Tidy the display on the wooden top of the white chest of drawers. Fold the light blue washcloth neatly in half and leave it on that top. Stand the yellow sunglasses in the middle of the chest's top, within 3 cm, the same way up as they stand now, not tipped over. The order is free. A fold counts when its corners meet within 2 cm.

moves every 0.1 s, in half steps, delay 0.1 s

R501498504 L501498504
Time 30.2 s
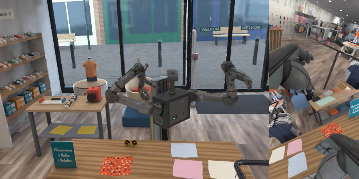C519 R530652678570565470442527423114t518487647i525624648m505625649r485625645l467623622e446667717 L686642661466563431420519557114t518513647i525376648m505376649r485375645l467377622e703694733

R501494504 L501496504
R501488504e501490494 L501488504e498492498
R501476504e501480492 L501478504e500482498
R501466504e502468487 L501464504e500470498
R501456504e501458494 L501456504e500460498
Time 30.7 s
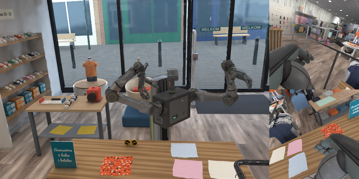C519 R530649678570565470442528424114t518487647i525624648m505625649r485625645l467623622e446665718 L686640661466563431420519557114t518513647i525376648m505376649r485375645l467377622e703693733

R501444504e501448506 L501446504e498448498
R501434504e501438520 L501436504e496440501
R501438504e502442512 L501438504e498442500
R501444504e502448502 L499444504e498448498
R501450504e501452494 L501448504e498452498
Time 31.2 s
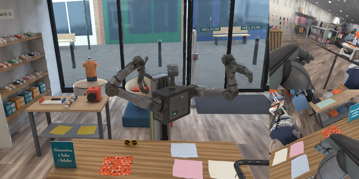C519 R530637679570565470442528424114t518487647i525624648m505625649r485625645l467623622e446653721 L686627661466563431420519557114t518513647i525376648m505376649r485375645l467377622e703681733

R500452502e500454490 L500452502e500456498
R501450504e501452494 L501450504e500454498
R501450504e501452492 L501452506e500456498
R501450506e501454492 L501452506e500456498
R501450504e501452492 L501450504e498454498
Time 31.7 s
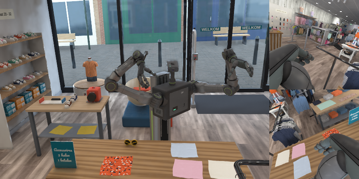C519 R530626678570565470442528424114t518487647i525624648m505625649r485625645l467623622e446642721 L686617661466564431420519557114t518513647i525376648m505376649r485375645l467377622e703670733

R501450504e501452492 L500450502e498454498
R501448504e501450496 L498448502e498452498
R501450504e501452492 L499450504e500454498
R501448504e501452494 L501448506e500452498
R501448504e501452494 L501448506e500452498
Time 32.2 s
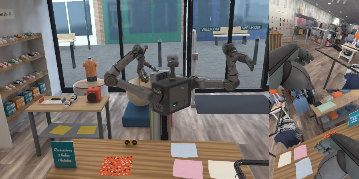C519 R530615678570565470442528424114t518487647i525624648m505625649r485625645l467623622e446632721 L686606661466563431420519557114t518513647i525376648m505376649r485375645l467377622e703659733

R501448504e501450494 L501448504e500452498
R501448504e501450496 L501448504e498452498
R501450504e501452494 L501450504e498454498
R501452504e501454492 L501452504e500456498
R501452504e501454492 L501452504e500456498
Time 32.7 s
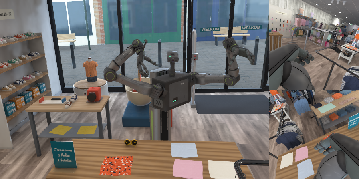C519 R530604678570565470442528424114t518487647i525624648m505625649r485625645l467623622e446620721 L686594661466564431420519557114t518513647i525376648m505376649r485375645l467377622e703648733

R501452504e500454490 L501452504e500458498
R501454504e502456486 L501454504e500458498
R501460506e500460476 L501460504e500464498
R501468504e501470469 L501470504e499474496
R501480504e502480477 L499480504
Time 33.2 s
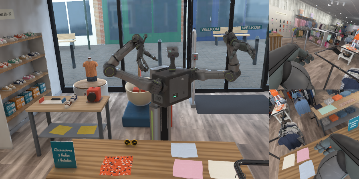C519 R530594679570565470442528423114t518487647i525624648m505625649r485625645l467623622e446611720 L686585661466563431420519557114t518513647i525376648m505376649r485375645l467377622e703638733

hold
L501496504
hold
hold
hold
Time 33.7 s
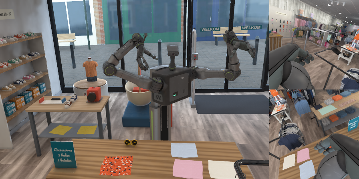C519 R530593678570565470442528423114t518487647i525624648m505625649r485625645l467623622e446608717 L686584661466564431420519557114t518513647i525376648m505376649r485375645l467377622e703636733

hold
R501496504 L501496504
R501488504e501490496 L501488504e500492498
R501478504e501480494 L501478506e500482498
R501466506e501468492 L501466506e500470498
R501456506e501458494 L501456506e498460498
R501444506e501446506 L501446504e498450498
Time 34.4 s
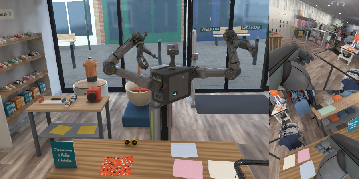C519 R530590678570565470442528424114t518487647i525624648m505625649r485625645l467623622e446605718 L686580661466563431420519557114t518513647i525376648m505376649r485375645l467377622e703633733

R501434504e503438518 L501436504e496440501
R501438504e502442510 L501438504e498442498
R501444504e502448498 L499444506e498448498
R503450504e500452490 L499448506e498452498
R502448502e501452492 L501448504e498452498
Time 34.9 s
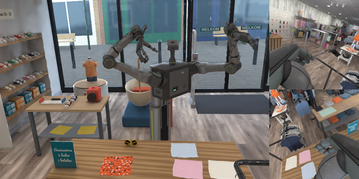C519 R530577679570565470442528424114t518487647i525624648m505625649r485625645l467623622e446593721 L686568661466563431420519557114t518513647i525376648m505376649r485375645l467377622e703620733

R501448504e501450496 L500448502e498450498
R501448506e501452494 L501448504e500452498
R501448506e501450494 L499448506e498452498
R501448506e501452492 L499448506e500454498
R501448504e501450494 L501448506e498452498
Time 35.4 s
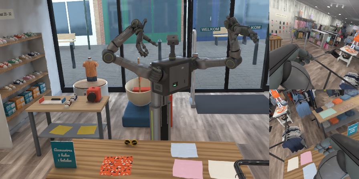C519 R530567678570565470442528424114t518487647i525624648m505625649r485625645l467623622e446582721 L686558661466564431420519557114t518513647i525376648m505376649r485375645l467377622e703609733

R501450504e501452492 L501450504e500454498
R501448504e501450494 L501448504e500452498
R501446506e501450494 L501448504e498452498
R501446506e501450492 L501448506e500452498
R501446506e501448494 L501446506e498450498
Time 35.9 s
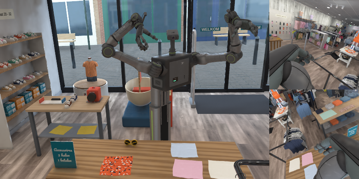C519 R530555678570565470442528424114t518487647i525624648m505625649r485625645l467623622e446570721 L686545661466564431420519557114t518513647i525376648m505376649r485375645l467377622e703598733

R501448504e500450490 L501448506e498452498
R501448504e501450492 L501448504e498452498
R501448504e501452492 L501448504e498452498
R501450504e501452492 L501450504e498454498
R501450506e501452492 L501450506e498454498
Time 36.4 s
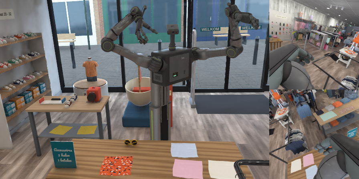C519 R530543678570565470442528423114t518487647i525624648m505625649r485625645l467623622e446559721 L686534661466564431420519557114t518513647i525376648m505376649r485375645l467377622e703586733

R501454506e501456482 L501454506e500458498
R501462506e501464467 L501462506e499466496
R501474504e501476469 L501474504
Re501488482
hold
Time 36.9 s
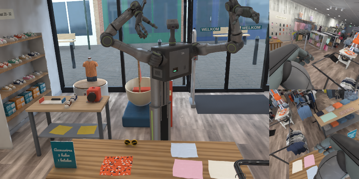C519 R530535679570565470442527424114t518487647i525624648m505625649r485625645l467623622e446550718 L686525661466563431420520557114t518513647i525376648m505376649r485375645l467377622e703577733

hold
hold
hold
hold
R513500482497494505500t500502501i500498501m500498500r500498500l500499501
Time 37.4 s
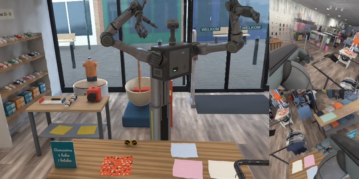C519 R530534678570565470442528424114t518487647i525624648m505625649r485625645l467623622e446550718 L686525661466563431420519557114t518513647i525376648m505376649r485375645l467377622e703577733

R526506451496486511500t500505501i500495501m500495500r500495500l500496502
R546518413495478517500t500508501i500492501m500492500r500492500l500494503
R560530386493472521500t500510500i500491500m500490500r500490500l500493504
R568542375492470524500t500510500i500490500m500489500r500489500
R569550379492470524500t500510500i500490500m500489500r500489500l501495502e547528380 L501498504
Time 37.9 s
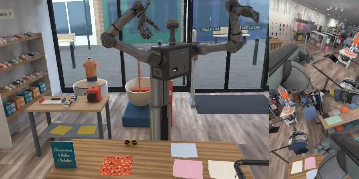C519 R536537665567570477449521416102t518496648i525615650m505617649r485617645l466617625e451550703 L686525661466563431420519557114t518513647i525376648m505376649r485375645l467377622e703577733

R560550399491474520500t500510500i500490500m500489500r500489500l501494502e542532402
R549546421492478515500t500511500i500490500m500489500r500489500l500494502e538538412
R544546434492480514500t500512500i500490500m500489500r500489500l499493501e539548410
R546558427492480514500t500511500i500490500m500489500r500489500l499493500e542552412
R554574412492478515500t500510500i500489500m500489500r500489500l499493499e549570404
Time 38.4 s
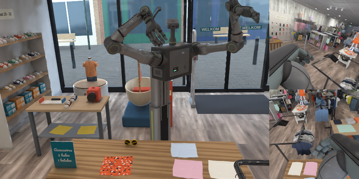C519 R549549642560579487466510407069t518512648i525599650m505599649r485599645l468602631e460558680 L686525661466563431420519557114t518513647i525376648m505376649r485375645l467377622e704577733

R561592402493476517500t500509500i500489500m500489500r500490500e549580408
R561602404493474517500t500508500i500494500m500495500r500495500l500495499e554592410
R558610413493476517500t500502500i500496500m500496500r500496500
R554614422492476515500t500503500l500496500
R551618432492478514500i500496499l500495500
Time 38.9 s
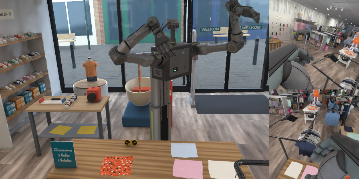C519 R561570621551586494484503401043t518525648i525586650m505586649r485587645l468593630e470575661 L686525660466564431420519557114t518513647i525376648m505376649r485375645l467377622e703577733

R548624439492478514500t499500500i500499500l499500500
R546630446492480514500t500501500l500497500
R542636448492480514500i500501500
R539640455494482513500
R536642463494482513500
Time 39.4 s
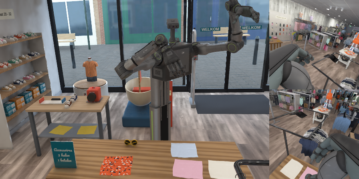C519 R572598607542591498501497400041t518526648i525584649m505585649r485585645l467588630e480600651 L686525661466563431420519557114t518513647i525376648m505376649r485375645l467377622e704577733

R532644472494484513500
R529644481494484513500
R525646490494486513500
R524648496494486513500
R519650503494486515500
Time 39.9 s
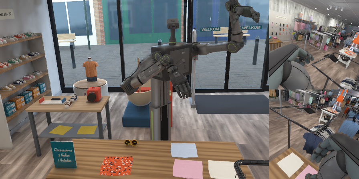C519 R579631600533594500515495401040t518527648i525584649m505585649r485585645l467588630e488628650 L686525661466564431420519557114t518513647i525376648m505376649r485375645l467377622e703577733

R516650509494488515500
R513648516496488515500
R510648525496488515500
R505646532496488515500
R503646540496490515500
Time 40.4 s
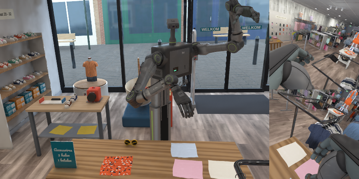C519 R582666601522598500526494404040t518527648i525584649m505585649r485585645l467588630e495657660 L686525661466564431420519557114t518513647i525376648m505376649r485375645l467377622e703577733

R500642547497490517500
R497642555499490518500
R496638561499490518500
R493634566499490518500
R492614562499492516500
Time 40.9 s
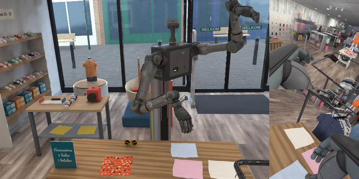C519 R581699611509600500534497406040t518527648i525584649m505585649r485585645l467588630e502681680 L686525661466564431420519557114t518513647i525376648m505376649r485375645l467377622e703577733

R493588554500494514500
R496552535
R497524519
hold
hold
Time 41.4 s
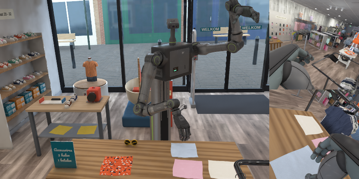C519 R579717621500600500538500408040t518527648i525584649m505585649r485585645l467588630e506693696 L686525661466563431420519557114t518513647i525376648m505376649r485375645l467377622e703577733

hold
hold
hold
R501494504
R501492506
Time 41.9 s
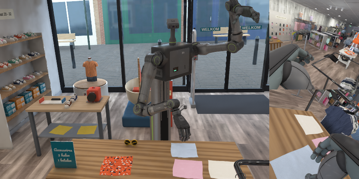C519 R579717621500600500538500408040t518527648i525584649m505585649r485585645l467588630e506693696 L686525661466563431420519557114t518513647i525376648m505376649r485375645l467377622e703577733

hold
hold
hold
R503506504
R503518506
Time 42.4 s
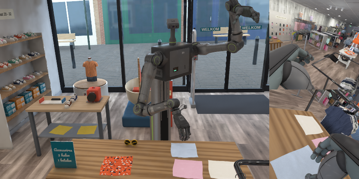C519 R579717621500600500538500408040t518527648i525584649m505585649r485585645l467588630e506693696 L686525661466563431420519557114t518513647i525376648m505376649r485375645l467377622e703577733

R503540508
R503556508
R503568506
R501568504
R500554502498500500500
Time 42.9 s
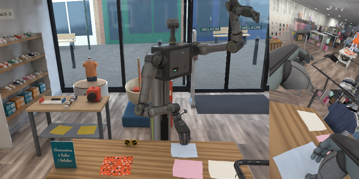C519 R580728622500600501538500408040t518527648i525584649m505585649r485585645l467588630e508696701 L686525661466563431420519557114t518513647i525376648m505376649r485375645l467377622e703577733

R500538502
hold
R499506504
R501498504
hold
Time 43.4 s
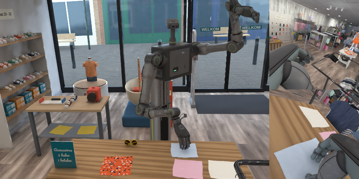C519 R580735622500600500538500408040t518527648i525584649m505585649r485585645l467588630e510698706 L686525661466563431420519557114t518513647i525376648m505376649r485375645l467377622e703577733

hold
hold
hold
R500498502
hold
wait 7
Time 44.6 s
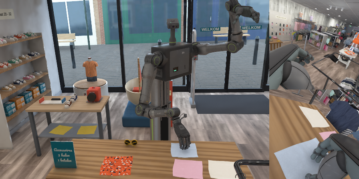C519 R580735622500600500538500408040t518527648i525584649m505585649r485585645l467588630e510698706 L686525661466563431420519557114t518513647i525376648m505376649r485375645l467377622e703577733

hold
R501498504
hold
hold
hold
hold
hold
hold
R500498502
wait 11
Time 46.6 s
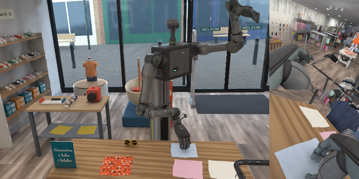C519 R580735622500600500538500408040t518527648i525584649m505585649r485585645l467588630e510698706 L686525661466563431420519557114t518513647i525376648m505376649r485375645l467377622e703577733

hold
hold
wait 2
R494498511
R485498519
R475498531
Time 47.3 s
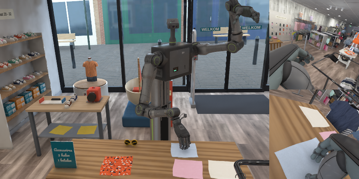C519 R580735622500600500538500408040t518527648i525584649m505585649r485585645l467588630e510698706 L686525661466563431420519557114t518513647i525376648m505376649r485375645l467377622e703577733

R468498538
R461498543
R454498540
R443498532
R433498526
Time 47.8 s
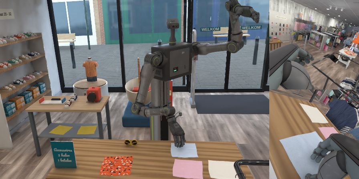C519 R571735630500600500538499408040t518527648i525584649m505585649r485585645l467588630e501698713 L686525661466563431420519557114t518513647i525376648m505376649r485375645l467377622e703577733

R437498523
R450498527
R463498531
R471494533
R480480528
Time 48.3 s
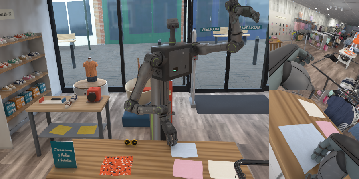C519 R559735636500600500538500408040t518527648i525584649m505585649r485585645l467588630e487694718 L686525661466564431420519557114t518513647i525376648m505376649r485375645l467377622e703577733

R487466520
R494458511
R497462507
R501476504
R501488504
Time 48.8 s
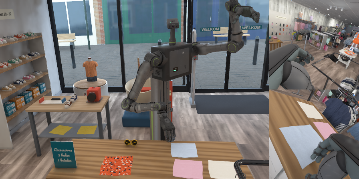C519 R557728639500600499538499408040t518527648i525584649m505585649r485585645l467588630e481690718 L686525661466563431420519557114t518513647i525376648m505376649r485375645l467377622e703577733

hold
hold
hold
R508498497
R518500489
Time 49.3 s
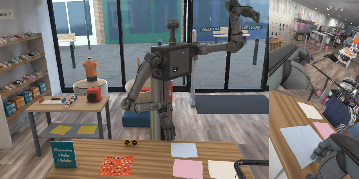C519 R557728639500600500538500408040t518527648i525584649m505585649r485585645l467588630e481690717 L686525661466563431420519557114t518513647i525376648m505376649r485375645l467377622e703577733

R536504476
R551508463
R562510457
R565512454
R565512454
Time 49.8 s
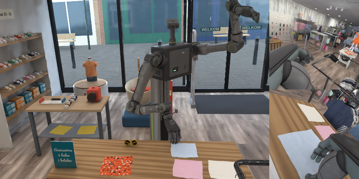C519 R566730631500600500538500408040t518527648i525584649m505585649r485585645l467588630e491694712 L686525661466564431420519557114t518513647i525376648m505376649r485375645l467377622e703577733

R562514457
R551516463
R542520473
R528518483
R517514491
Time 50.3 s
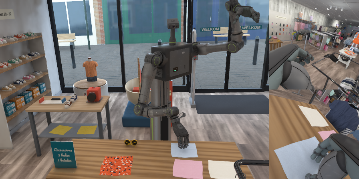C519 R578734622500600500538500408040t518527648i525584649m505585649r485585645l467588630e507698706 L686525661466563431420519557114t518513647i525376648m505376649r485375645l467377622e703577733

hold
hold
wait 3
R500498502
R500500502
R500502502
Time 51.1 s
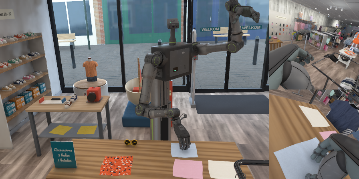C519 R580736621500600500538500408040t518527648i525584649m505585649r485585645l467588630e510698706 L686525661466563431420519557114t518513647i525376648m505376649r485375645l467377622e703577733

R501502504
hold
R501500504
R500500502
R500502502
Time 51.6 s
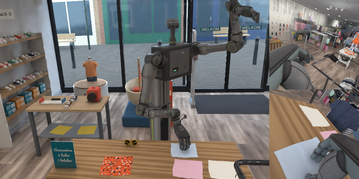C519 R580736621500600500538500408040t518527648i525584649m505585649r485585645l467588630e510699706 L686525661466563431420519557114t518513647i525376648m505376649r485375645l467377622e703577733

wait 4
R500500502
R500502502
hold
hold
hold
R494502511
R487502520
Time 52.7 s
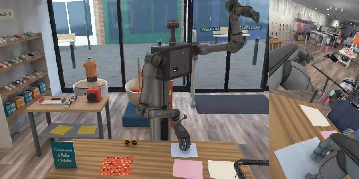C519 R580737621500600500538500408040t518526648i525584649m505585649r485585645l467588630e510699706 L686525661466563431420519557114t518513647i525376648m505376649r485375645l467377622e703577733

R475502533
R466502540
R459502544t500499500
R452502541
R439502533t500498500
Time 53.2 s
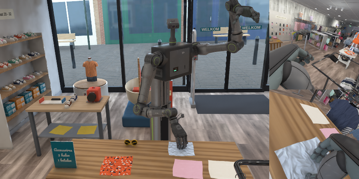C519 R576737626500600500538500408038t518528648i525584649m505585649r485585645l467588630e505699712 L686525661466563431420519557114t518513647i525376648m505376649r485375645l467377622e703577733

R429502526
R435502525
R446502529t499498500
R459500533
R467498534
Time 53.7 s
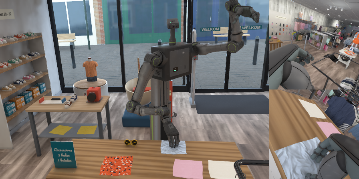C519 R562737633500600499538499408039t518527648i525584649m505585649r485585645l467588630e490695717 L686525661466563431420519557114t518513647i525376648m505376649r485375645l467377622e703577733

R476484528t500498501
R485468521t500498501
R492460514t500500501
R497462509t500501500
R499474504
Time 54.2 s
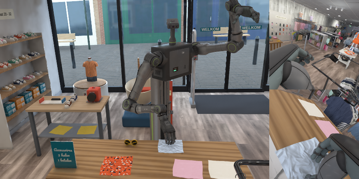C519 R557734638500600500538499408042t518525648i525584649m505585649r485585645l467588630e483692719 L686525661466563431420519557114t518513647i525376648m505376649r485375645l467377622e703577733

Rt500501499
hold
hold
hold
R500514498
R499528492
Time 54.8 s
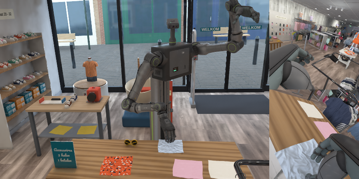C519 R557730638500600500538500408040t518527648i525584649m505585649r485585645l467588630e482691718 L686525661466563431420519557114t518513647i525376648m505376649r485375645l467377622e703577733

R499536492
R500532498
R500522502
R501512504
R501504506
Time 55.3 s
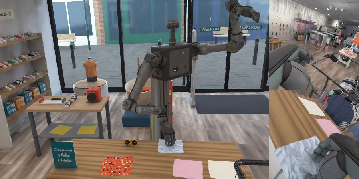C519 R557737637500600500538500408040t518527648i525584649m505585649r485585645l467588630e484692720 L686525661466564431420519557114t518513647i525376648m505376649r485375645l467377622e703577733

R500502510
R500502512
R500502512
R502502510t500500501
R501500508
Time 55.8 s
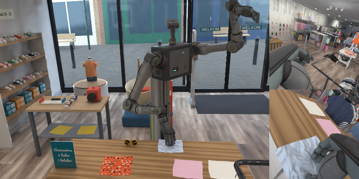C519 R557737638500600499539499408039t517527647i525584649m505584649r485585645l467588630e484693721 L686525661466563431420519557114t518513647i525376648m505376649r485375645l467377622e703577733

R501490506t501499501
R501478504
R500464502
R501456504
R501466504
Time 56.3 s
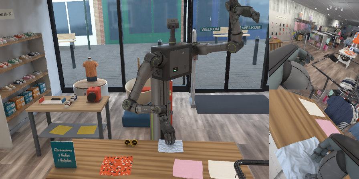C519 R557734639500600500538500408040t518527648i525585649m505585649r485585645l467588630e483692720 L686525660466564431420519557114t518513647i525376648m505376649r485375645l467377622e703577733

hold
hold
R500496502
hold
R498498502t500499499i500501500m500501500r500501500l500501500
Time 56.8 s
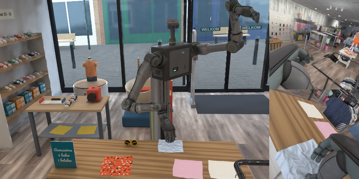C519 R557730639500600500538500408040t518527648i525585649m505585649r485585645l467588630e482691718 L686525661466563431420519557114t518513647i525376648m505376649r485375645l467377622e703577733

R498504498494508499500t500497499i500503500m500503500r500503500l500503500
R495510495487518496500t500497500
R492514491477528494500
R490516490470536493500r500501500
R489516494466538492500
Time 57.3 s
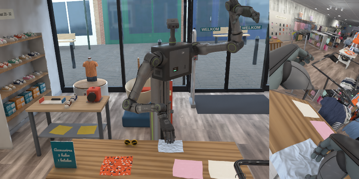C519 R556731638501600495532495405045t518524648i525587649m505587649r485588645l467590630e484693723 L686525661466564431420519557114t518513647i525376648m505376649r485375645l467377622e703577733

R486512500464538492500
R485506509462534494500
R486502515463532496500
R492498522463526498500
R494494527463524498500
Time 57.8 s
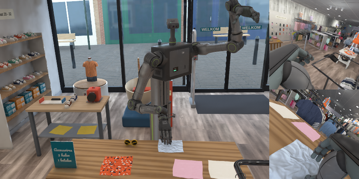C519 R553734635502594467502467406046t518524648i525587649m505588649r485588645l467590630e495701744 L686525661466564431420519557114t518513647i525376648m505376649r485375645l467377622e703577733

R500490535465520500500
R505488540466516502500
R512484547468510503500
R519484550470506505500
R527482552474504504500
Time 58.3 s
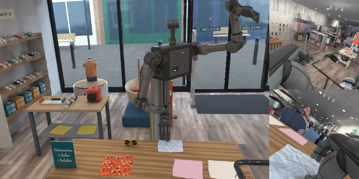C519 R553731641496582444489443418046t518524648i525587649m505588649r485588645l467590630e509703765 L686525661466564431420519557114t518513647i525376648m505376649r485375645l467377622e703577733

R533484553477500506500
R532488547483498505500
R524492534489498504500
hold
R503498508
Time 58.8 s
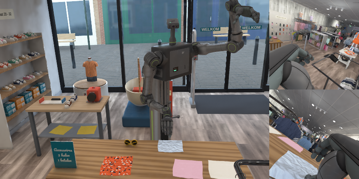C519 R559728651492572431491431428046t518524648i525587649m505588649r485588645l467590630e523701782 L686525661466563431420519557114t518513647i525376648m505376649r485375645l467377622e703577733

hold
hold
hold
hold
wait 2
R498500500
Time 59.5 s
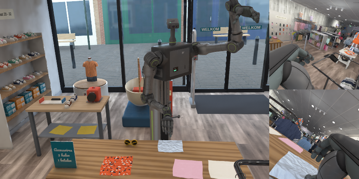C519 R560728652492572431491430429046t518524648i525587649m505588649r485588645l467590630e524701783 L686525661466563431420519557114t518513647i525376648m505376649r485375645l467377622e703577733

hold
hold
hold
R501508504498496500500
R501518506498494498500
R501534508498490498500
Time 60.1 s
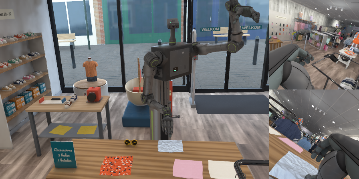C519 R560728652492571430492430429046t518524648i525587649m505588649r485588645l467590630e524701783 L686525661466563431420519557114t518513647i525376648m505376649r485375645l467377622e703577733

R501544506497490496500
R500550502
R499548496
R499538494
R499526494
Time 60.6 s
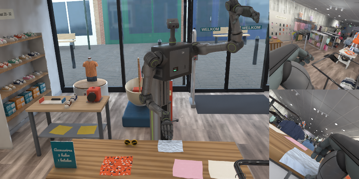C519 R560738652497570429495429430046t518524648i525587649m505588649r485588645l467590630e520701781 L686525661466563431420519557114t518513647i525376648m505376649r485375645l467377622e703577733

R499514496
hold
hold
R498498502
hold
Rt500503500i500499500m500498500r500498500l500499500
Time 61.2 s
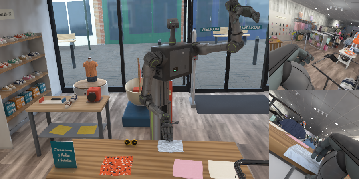C519 R560742651498570429495429430046t518524648i525587649m505588649r485588645l467590630e520701779 L686525661466563431420519557114t518513647i525376648m505376649r485375645l467377622e703577733

R498500498t500506500i500495500m500495500r500495500l500495500
R497502494m500495500r500495500
R497496494t500505500i500495500m500495500r500495500l500495500
R498486500t500505500i500495500m500495500r500495500l500495500
R499484506t500505500m500495500r500495500l500495500
R500488510t500505500i500495500m500495500r500495500l500495500
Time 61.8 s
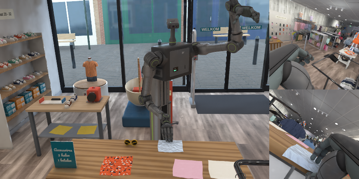C519 R560741650498570429495429430032t518531648i525581649m505581649r485581645l467584630e519702778 L686525661466563431420519557114t518513647i525376648m505376649r485375645l467377622e703577733

R500492510t499505500i500495500m500495500r500495500l500495500
R499492508t499505500i500495500m500495500r500495500l500495500
R501490508t500505500i500495500m500495500r500495500l500494500
R501490508t500505500i500495500m500495500r500495500l500494500
R501488508t500505500i500495500m500495500r500495500l500494500
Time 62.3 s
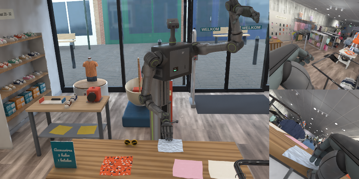C519 R560739651497570429495429430016t518539648i525574649m505573649r485574645l467576630e519701780 L686525661466563431420519557114t518513647i525376648m505376649r485375645l467377622e703577733

R499486508t500505500i500495500m500495500r500495500l501494500
R499486506t500505500i500495500m500495500r500495500l501494500
R499486506t500505500i500495500m500495500r500495500l500494500
Rt500505500i500495500m500495500r500495500l500494500
Rt500506500i500494500m500494500r500494500l500494500
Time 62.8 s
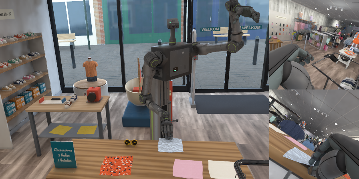C519 R560736652497570429495429430001t518546648i525566649m505565649r485566645l467566630e520700782 L686525661466563431420519557114t518513647i525376648m505376649r485375645l467377622e703577733

Rt500506500i500494500m500494500r500494500l500495500
Rt500507499i500493498m500495499r500495500
Rt501511496m500497498
Rt501520493i499489496m500495497
Rt502527490i499487495m500494497
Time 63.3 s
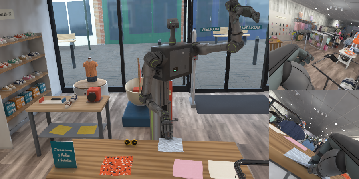C519 R560736653498570429495429430000t518547650i525561650m505559649r485558645l467560630e520700782 L686525661466563431420519557114t518513647i525376648m505376649r485375645l467377622e703577733

hold
Rm501495498
hold
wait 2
R498494498508498501500
R497490496514496502500
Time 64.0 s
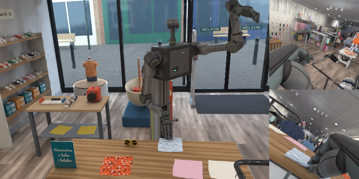C519 R560736653497570429495429430000t518547650i526560649m505558649r485558645l467559630e520700782 L686525661466563431420519557114t518513647i525376648m505376649r485375645l467377622e703577733

R497484494520496501500
R499484494524494500500
R499482494527494502500
R501482492533492501500
R500480490537492502500
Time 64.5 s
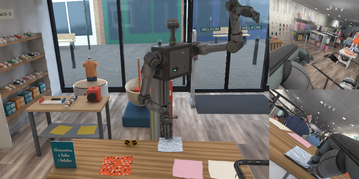C519 R559734652499580441497441420000t518547650i526560650m505558649r485558645l467559630e516701779 L686525661466563431420519557114t518513647i525376648m505376649r485375645l467377622e703577733

R502478486539490502500
R499476480541490501500
R497472460540492499500t502526491
R494470438538494498500
R490476418538496498500
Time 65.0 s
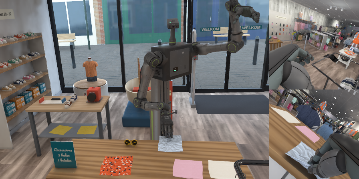C519 R559730648502594467503466406000t518548650i526560650m505558649r485558645l467559630e505703758 L686525661466563431420519557114t518513647i525376648m505376649r485375645l467377622e703577733

R486486405538498496500
R485500399540500495500
R483510399540502495500
R487518409542502495500
R489518425542502495500
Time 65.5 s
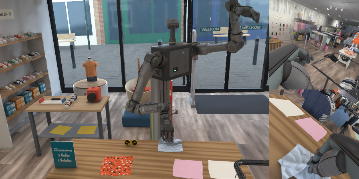C519 R557729628505600496504496400000t518548650i527560650m505558649r485558645l467559630e490694715 L686525660466564431420519557114t518513647i525376648m505376649r485375645l467377622e703577733

R493516446542502495500
R495510468539500493500
R497506484539500493500
R499504494539500493500
R499504496538500496500t502526491
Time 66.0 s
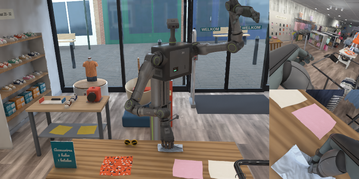C519 R555733618510595528504528404000t518548650i527560650m505558649r485558645l467559630e490683691 L686525661466563431420519557114t518513647i525376648m505376649r485375645l467377622e703577733

R500502498532500497500
R500500500522500496500
R500498502
R499498504504500499500
hold
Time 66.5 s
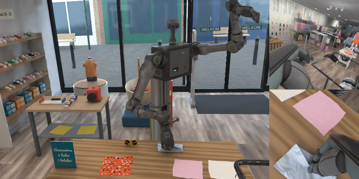C519 R555734618513586549506548413000t518548650i527561650m505559649r485558645l467559630e493679683 L686525660466564431420519557114t518513647i525376648m505376649r485375645l467377622e703577733

hold
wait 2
Rt502523492i497489496m500496497r500501500l500501500
Rt501511496i498501500m500503499r500507500l500506500
R500496502t500495498i499509500m500512500r500516501l499517501
Rt501488499i500512500r500512500l500514500
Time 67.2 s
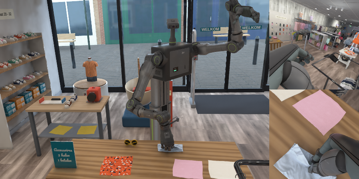C519 R555734618513586549506549413000t517549650i525562650m504560649r485559645l467561630e493679683 L686525661466563431420519557114t518513647i525376648m505376649r485375645l467377622e703577733

Rt501486498i500514499m500514500r500508499l500507499
Rt500490500i500509499m500507500r500505499l501505499
Rt500497500i500503499
hold
Ri500499500
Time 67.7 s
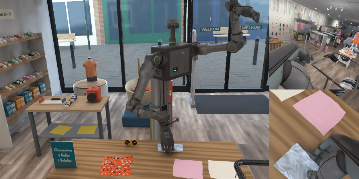C519 R555734618513586549506549413022t518536648i525576649m505575649r485574644l467577630e493679683 L686525661466563431420519557114t518513647i525376648m505376649r485375645l467377622e703577733

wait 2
R500496498
R499492492
R499486480498500500500
R497478472
R495460470492500501500
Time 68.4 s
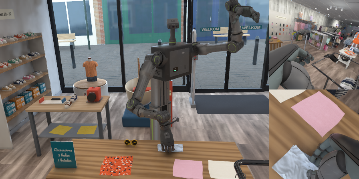C519 R555733616513586549506549413020t518537648i525575649m505575649r485575645l467578630e493678681 L686525661466563431420519557114t518513647i525376648m505376649r485375645l467377622e703577733

R496444474486500502500
R497426482480500503500
R498420488478500502500
R499430494480500501500
R500450498486500502500
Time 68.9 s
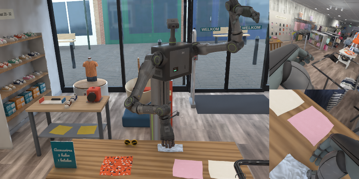C519 R554720609511592538505537407020t518537648i525575649m505575649r485575645l467578630e490673678 L686525661466563431420519557114t518513647i525376648m505376649r485375645l467377622e703577733

R500474500492500501500
hold
R500496502
hold
hold
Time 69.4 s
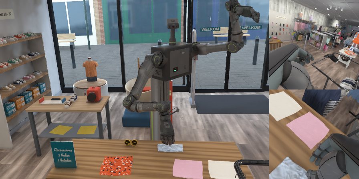C519 R554715608511594533505533406020t518537648i525575649m505575649r485575645l467578630e487671677 L686525660466564431420519557114t518513647i525376648m505376649r485375645l467377622e703577733

hold
hold
Rt500499500i500502501m500499500
Rt500488502i499514503m501490493r500495497l500499500
Rt500471503i497529503m501478472r502479481l504485493
Rt500462501i495542499m502479454r503470456l508472475
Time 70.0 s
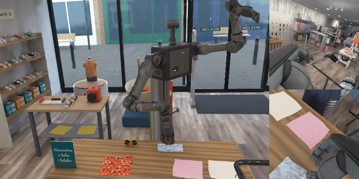C519 R554715609511594533505533406028t518531649i524583651m505569645r485572643l467577630e487671677 L686525661466563431420519557114t518513647i525376648m505376649r485375645l467377622e703577733

Rt500464497i494532496m501487454r502480449l508470454
Rt500476496i498520496m501498469r501494457l503486453
Ri498508498m501499488r500502477l500498471
Rm501501494r500500494l500501486
Rr500500497l501500495
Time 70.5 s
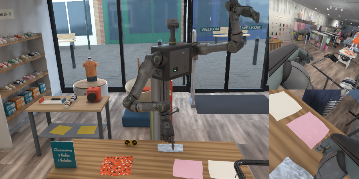C519 R554715609511594533505533406081t518488647i519622648m507551591r488547581l474547576e487671677 L686525661466563431420519557114t518513647i525376648m505376649r485375645l467377622e703577733

R489502508497500505500t500505501i499496501l500500496
R470514515492498515500t500509501i499491501r500501497l500500498
R438528529487496529500t500511501i500488502
R408536542479494544500t500511500i500489500
R386534556475494553500t500511500i500490500
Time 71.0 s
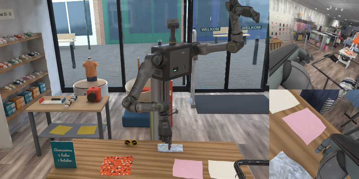C519 R546719611499596528503528404067t518497648i518613649m508552589r488548579l474546571e485672680 L686525660466564431420519557114t518513647i525376648m505376649r485375645l467377622e703577733

R375522564472494560500t500511500i500490500
R372506568472498560500t500511500i500490500
R374488572472500560500t500511500i500489500
R379472577472504560500t500510500i500489500
R384456583471506558500t500510500i500489500
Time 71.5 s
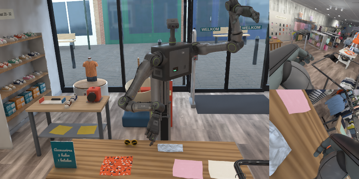C519 R517721624457590507497506400042t518514648i518596649m508552589r488548579l474546571e476679700 L686524661466563431420519557114t518513647i525376648m505376649r485375645l467377622e703577733

R390454584473508553500t500509500i500489500
R396460583474512551500t500509500i500495500
R416488565479512542500t500503500i500495500
R446524538487508529500t500503500
R474540513
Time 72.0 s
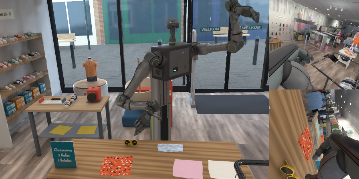C519 R493714640428569495492485402025t518526648i518585649m508552589r488548579l474546571e470684724 L686524661466563431420519557114t518513647i525376648m505376649r485375645l467377622e703577733

R492532501t501508498i501492498m500500498r500500498l501500499
R498512500498500502500t500502500i500499500m499500500r500501500l501500500
Rt500504499i500496499m500500499
Rt499498501i499503501m500500501r500500501l500500501
hold
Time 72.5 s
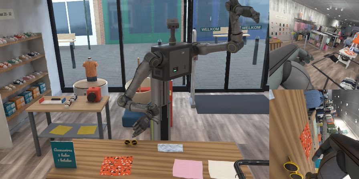C519 R491719640425566495492483402018t518530648i518580649m508552588r488548578l475547571e473687730 L686525660466564431420519557114t518513647i525376648m505376649r485375645l467377622e703577733

hold
R500504502500502500500
R502512500500504500500
R502522500500506500500
R502530500500506500500
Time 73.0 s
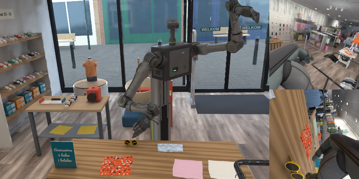C519 R491720640425566496490483402020t518529648i518582649m508552588r488548579l475546571e473688730 L686525661466563431420519557114t518513647i525376648m505376649r485375645l467377622e703577733

R500536502
R501538504
R499538504
R501536504
R500528502
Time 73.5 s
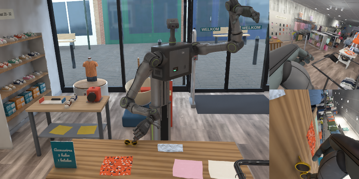C519 R491729640425566498488483402020t518529648i518582649m508552588r488548579l475546571e478691732 L686525661466563431420519557114t518513647i525376648m505376649r485375645l467377622e703577733

R500518502
hold
hold
hold
Rt500503500i500498500
Rt500506500i500495500
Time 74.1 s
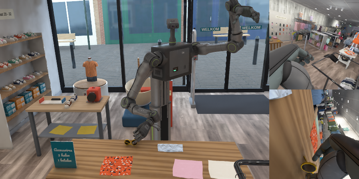C519 R491732640425566498488483402020t518529648i518582649m508552588r488548579l475546571e480693733 L686525661466563431420519557114t518513647i525376648m505376649r485375645l467377622e703577733

Rt500506500i500495500
Rt500506500i500494500
Rt500505500i500494500
Rt500505500i500494500
Rt500505500i501494500
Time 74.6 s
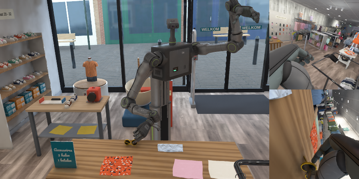C519 R491732640425566498488483402008t518537648i518574650m508552588r488548579l475546571e480693733 L686525661466563431420519557114t518513647i525376648m505376649r485375645l467377622e703577733

Rt500505500i501494500
Rt500505500i501494500
Rt500504499i500496499
Rt501508497i501492497m500500497r500500497l500500498
Rt501512495i502488495m500500496r500500496l501500497
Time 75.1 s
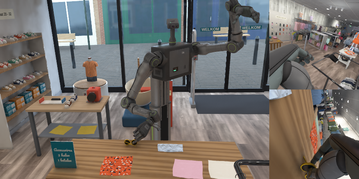C519 R491732640425566498488483402003t518540649i519570650m508552588r488548579l475546571e480693733 L686525661466563431420519557114t518513647i525376648m505376649r485375645l467377622e703577733

Rt501512496
Rt501513496i502487496m500500496r500500496l501501497
Rm500500496l501501497
Rm500500496r500500497
Rm500500496r500501497l500501497
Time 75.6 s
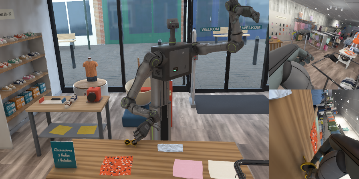C519 R491732640425566498488483402002t518541648i519569649m508552582r488548573l475547566e480693733 L686525661466563431420519557114t518513647i525376648m505376649r485375645l467377622e703577733

hold
Rm500500496r500501497l500500497
R501492504r500501497l500501497
R500484502m500500497
R502468500m500501498r499501498
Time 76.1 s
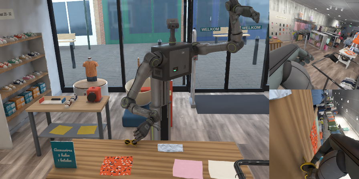C519 R491732640425566498488483402002t518541648i519569649m508552577r489549569l474549562e480693733 L686525661466563431420519557114t518513647i525376648m505376649r485375645l467377622e703577733

R509454490
R522446472m500501499r499502499l500501499
R536446451
R553458428r500502499
R564474414
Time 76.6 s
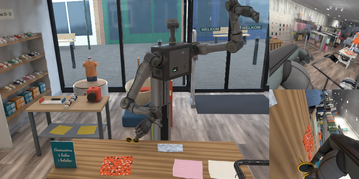C519 R495722634425566498488483402000t518544647i519567649m508553575r488551567l474550560e479691726 L686524661466563431420519557114t518513647i525376648m505376649r485375645l467377622e703577733

R571486403
R574494400
R574498400
R571506405
R563516416
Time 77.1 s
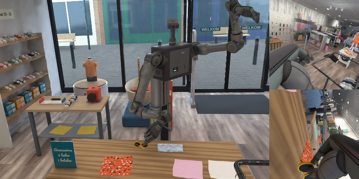C519 R511721611425566499487484402000t518544647i519567649m508553575r488552567l474550560e497694705 L686525660466564431420519557114t518513647i525376648m505376649r485375645l467377622e703577733

R551528432
R537538455
R522540474
R510536488
R504528497
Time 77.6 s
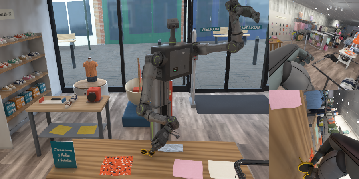C519 R520728598425566499487483402000t518544647i519567649m508553575r488552567l474550560e512694695 L686525660466563431420519557114t518513647i525376648m505376649r485375645l467377622e703577733

R500520502
R501514504
Rt504510497
R498510500500500500500
hold
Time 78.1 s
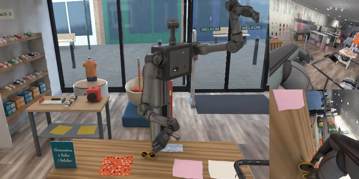C519 R521731598425566498488482402000t518543647i519567649m508553575r488552567l474550560e514695695 L686524661466563431420519557114t518513647i525376648m505376649r485375645l467377622e703577733

hold
hold
R499502504t502508498i501493498
R500498502t501503499i501498499
Rt500499500i500501500
hold
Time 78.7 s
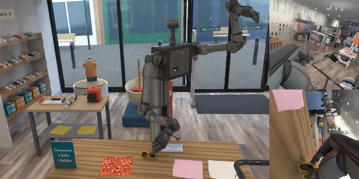C519 R521731598425566498488482402000t518542647i519567649m508553575r488552567l474550560e514695695 L686525661466563431420519557114t518513647i525376648m505376649r485375645l467377622e703577733

Rt500499500
Rt500499500i500501500
Rt500497500i499503500
R499496504t500493500i499508500m500499503r500498503l501498502
R498490502t501490500i499512500m500497505r500497504l500499504
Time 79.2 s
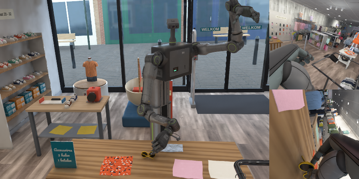C519 R521731598425566498488483402004t517539648i519570649m508553575r488551567l474550560e514695695 L686525661466563431420519557114t518513647i525376648m505376649r485375645l467377622e703577733

R498480502t500490500i499511500m499499508r500497508l501497507
R500466502t500494500m499500505r500500505l500499505
R503452504m500500503r500500504
R511436504m500500503r500500502l500500502
R521428505r500500502
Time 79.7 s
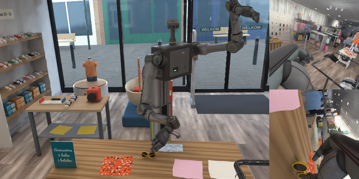C519 R521726598425566498488483402020t517529648i518583649m507552582r488549574l474547567e513694694 L686525661466563431420519557114t518513647i525376648m505376649r485375645l467377622e703577733

R529420503m500500503r500500502l501500502
R535420502m500500503r500500502l501500502
R531434503r500500502
R523452504m500501502r500499502
R511474504m500501502l500499501
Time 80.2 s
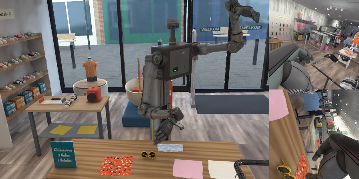C519 R527709598425566498488483402020t517529648i518583649m508551587r488549578l475547570e514692689 L686525661466563431420519557114t518513647i525376648m505376649r485375645l467377622e703577733

R505486503
hold
hold
hold
hold
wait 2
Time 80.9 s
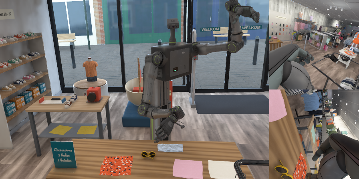C519 R528707598425566498488483402021t517529648i518583649m508552588r488548579l474546571e516691688 L686525661466563431420519557114t518513647i525376648m505376649r485375645l467377622e703577733

hold
hold
hold
R503496504
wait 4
R498498502
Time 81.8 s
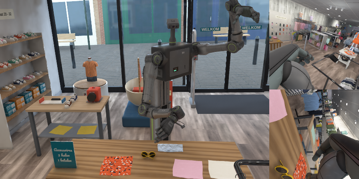C519 R528707598425566498488483402021t517529648i518583649m508552588r488548579l474546571e516691688 L686525661466563431420519557114t518513647i525376648m505376649r485375645l467377622e703577733

hold
hold
hold
hold
hold
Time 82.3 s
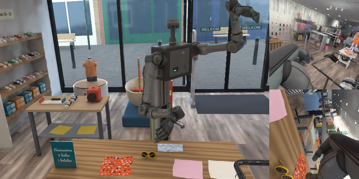C519 R528707598425566498488483402021t517529648i518583649m508552588r488548579l474546571e516691688 L686525661466563431420519557114t518513647i525376648m505376649r485375645l467377622e703577733

done
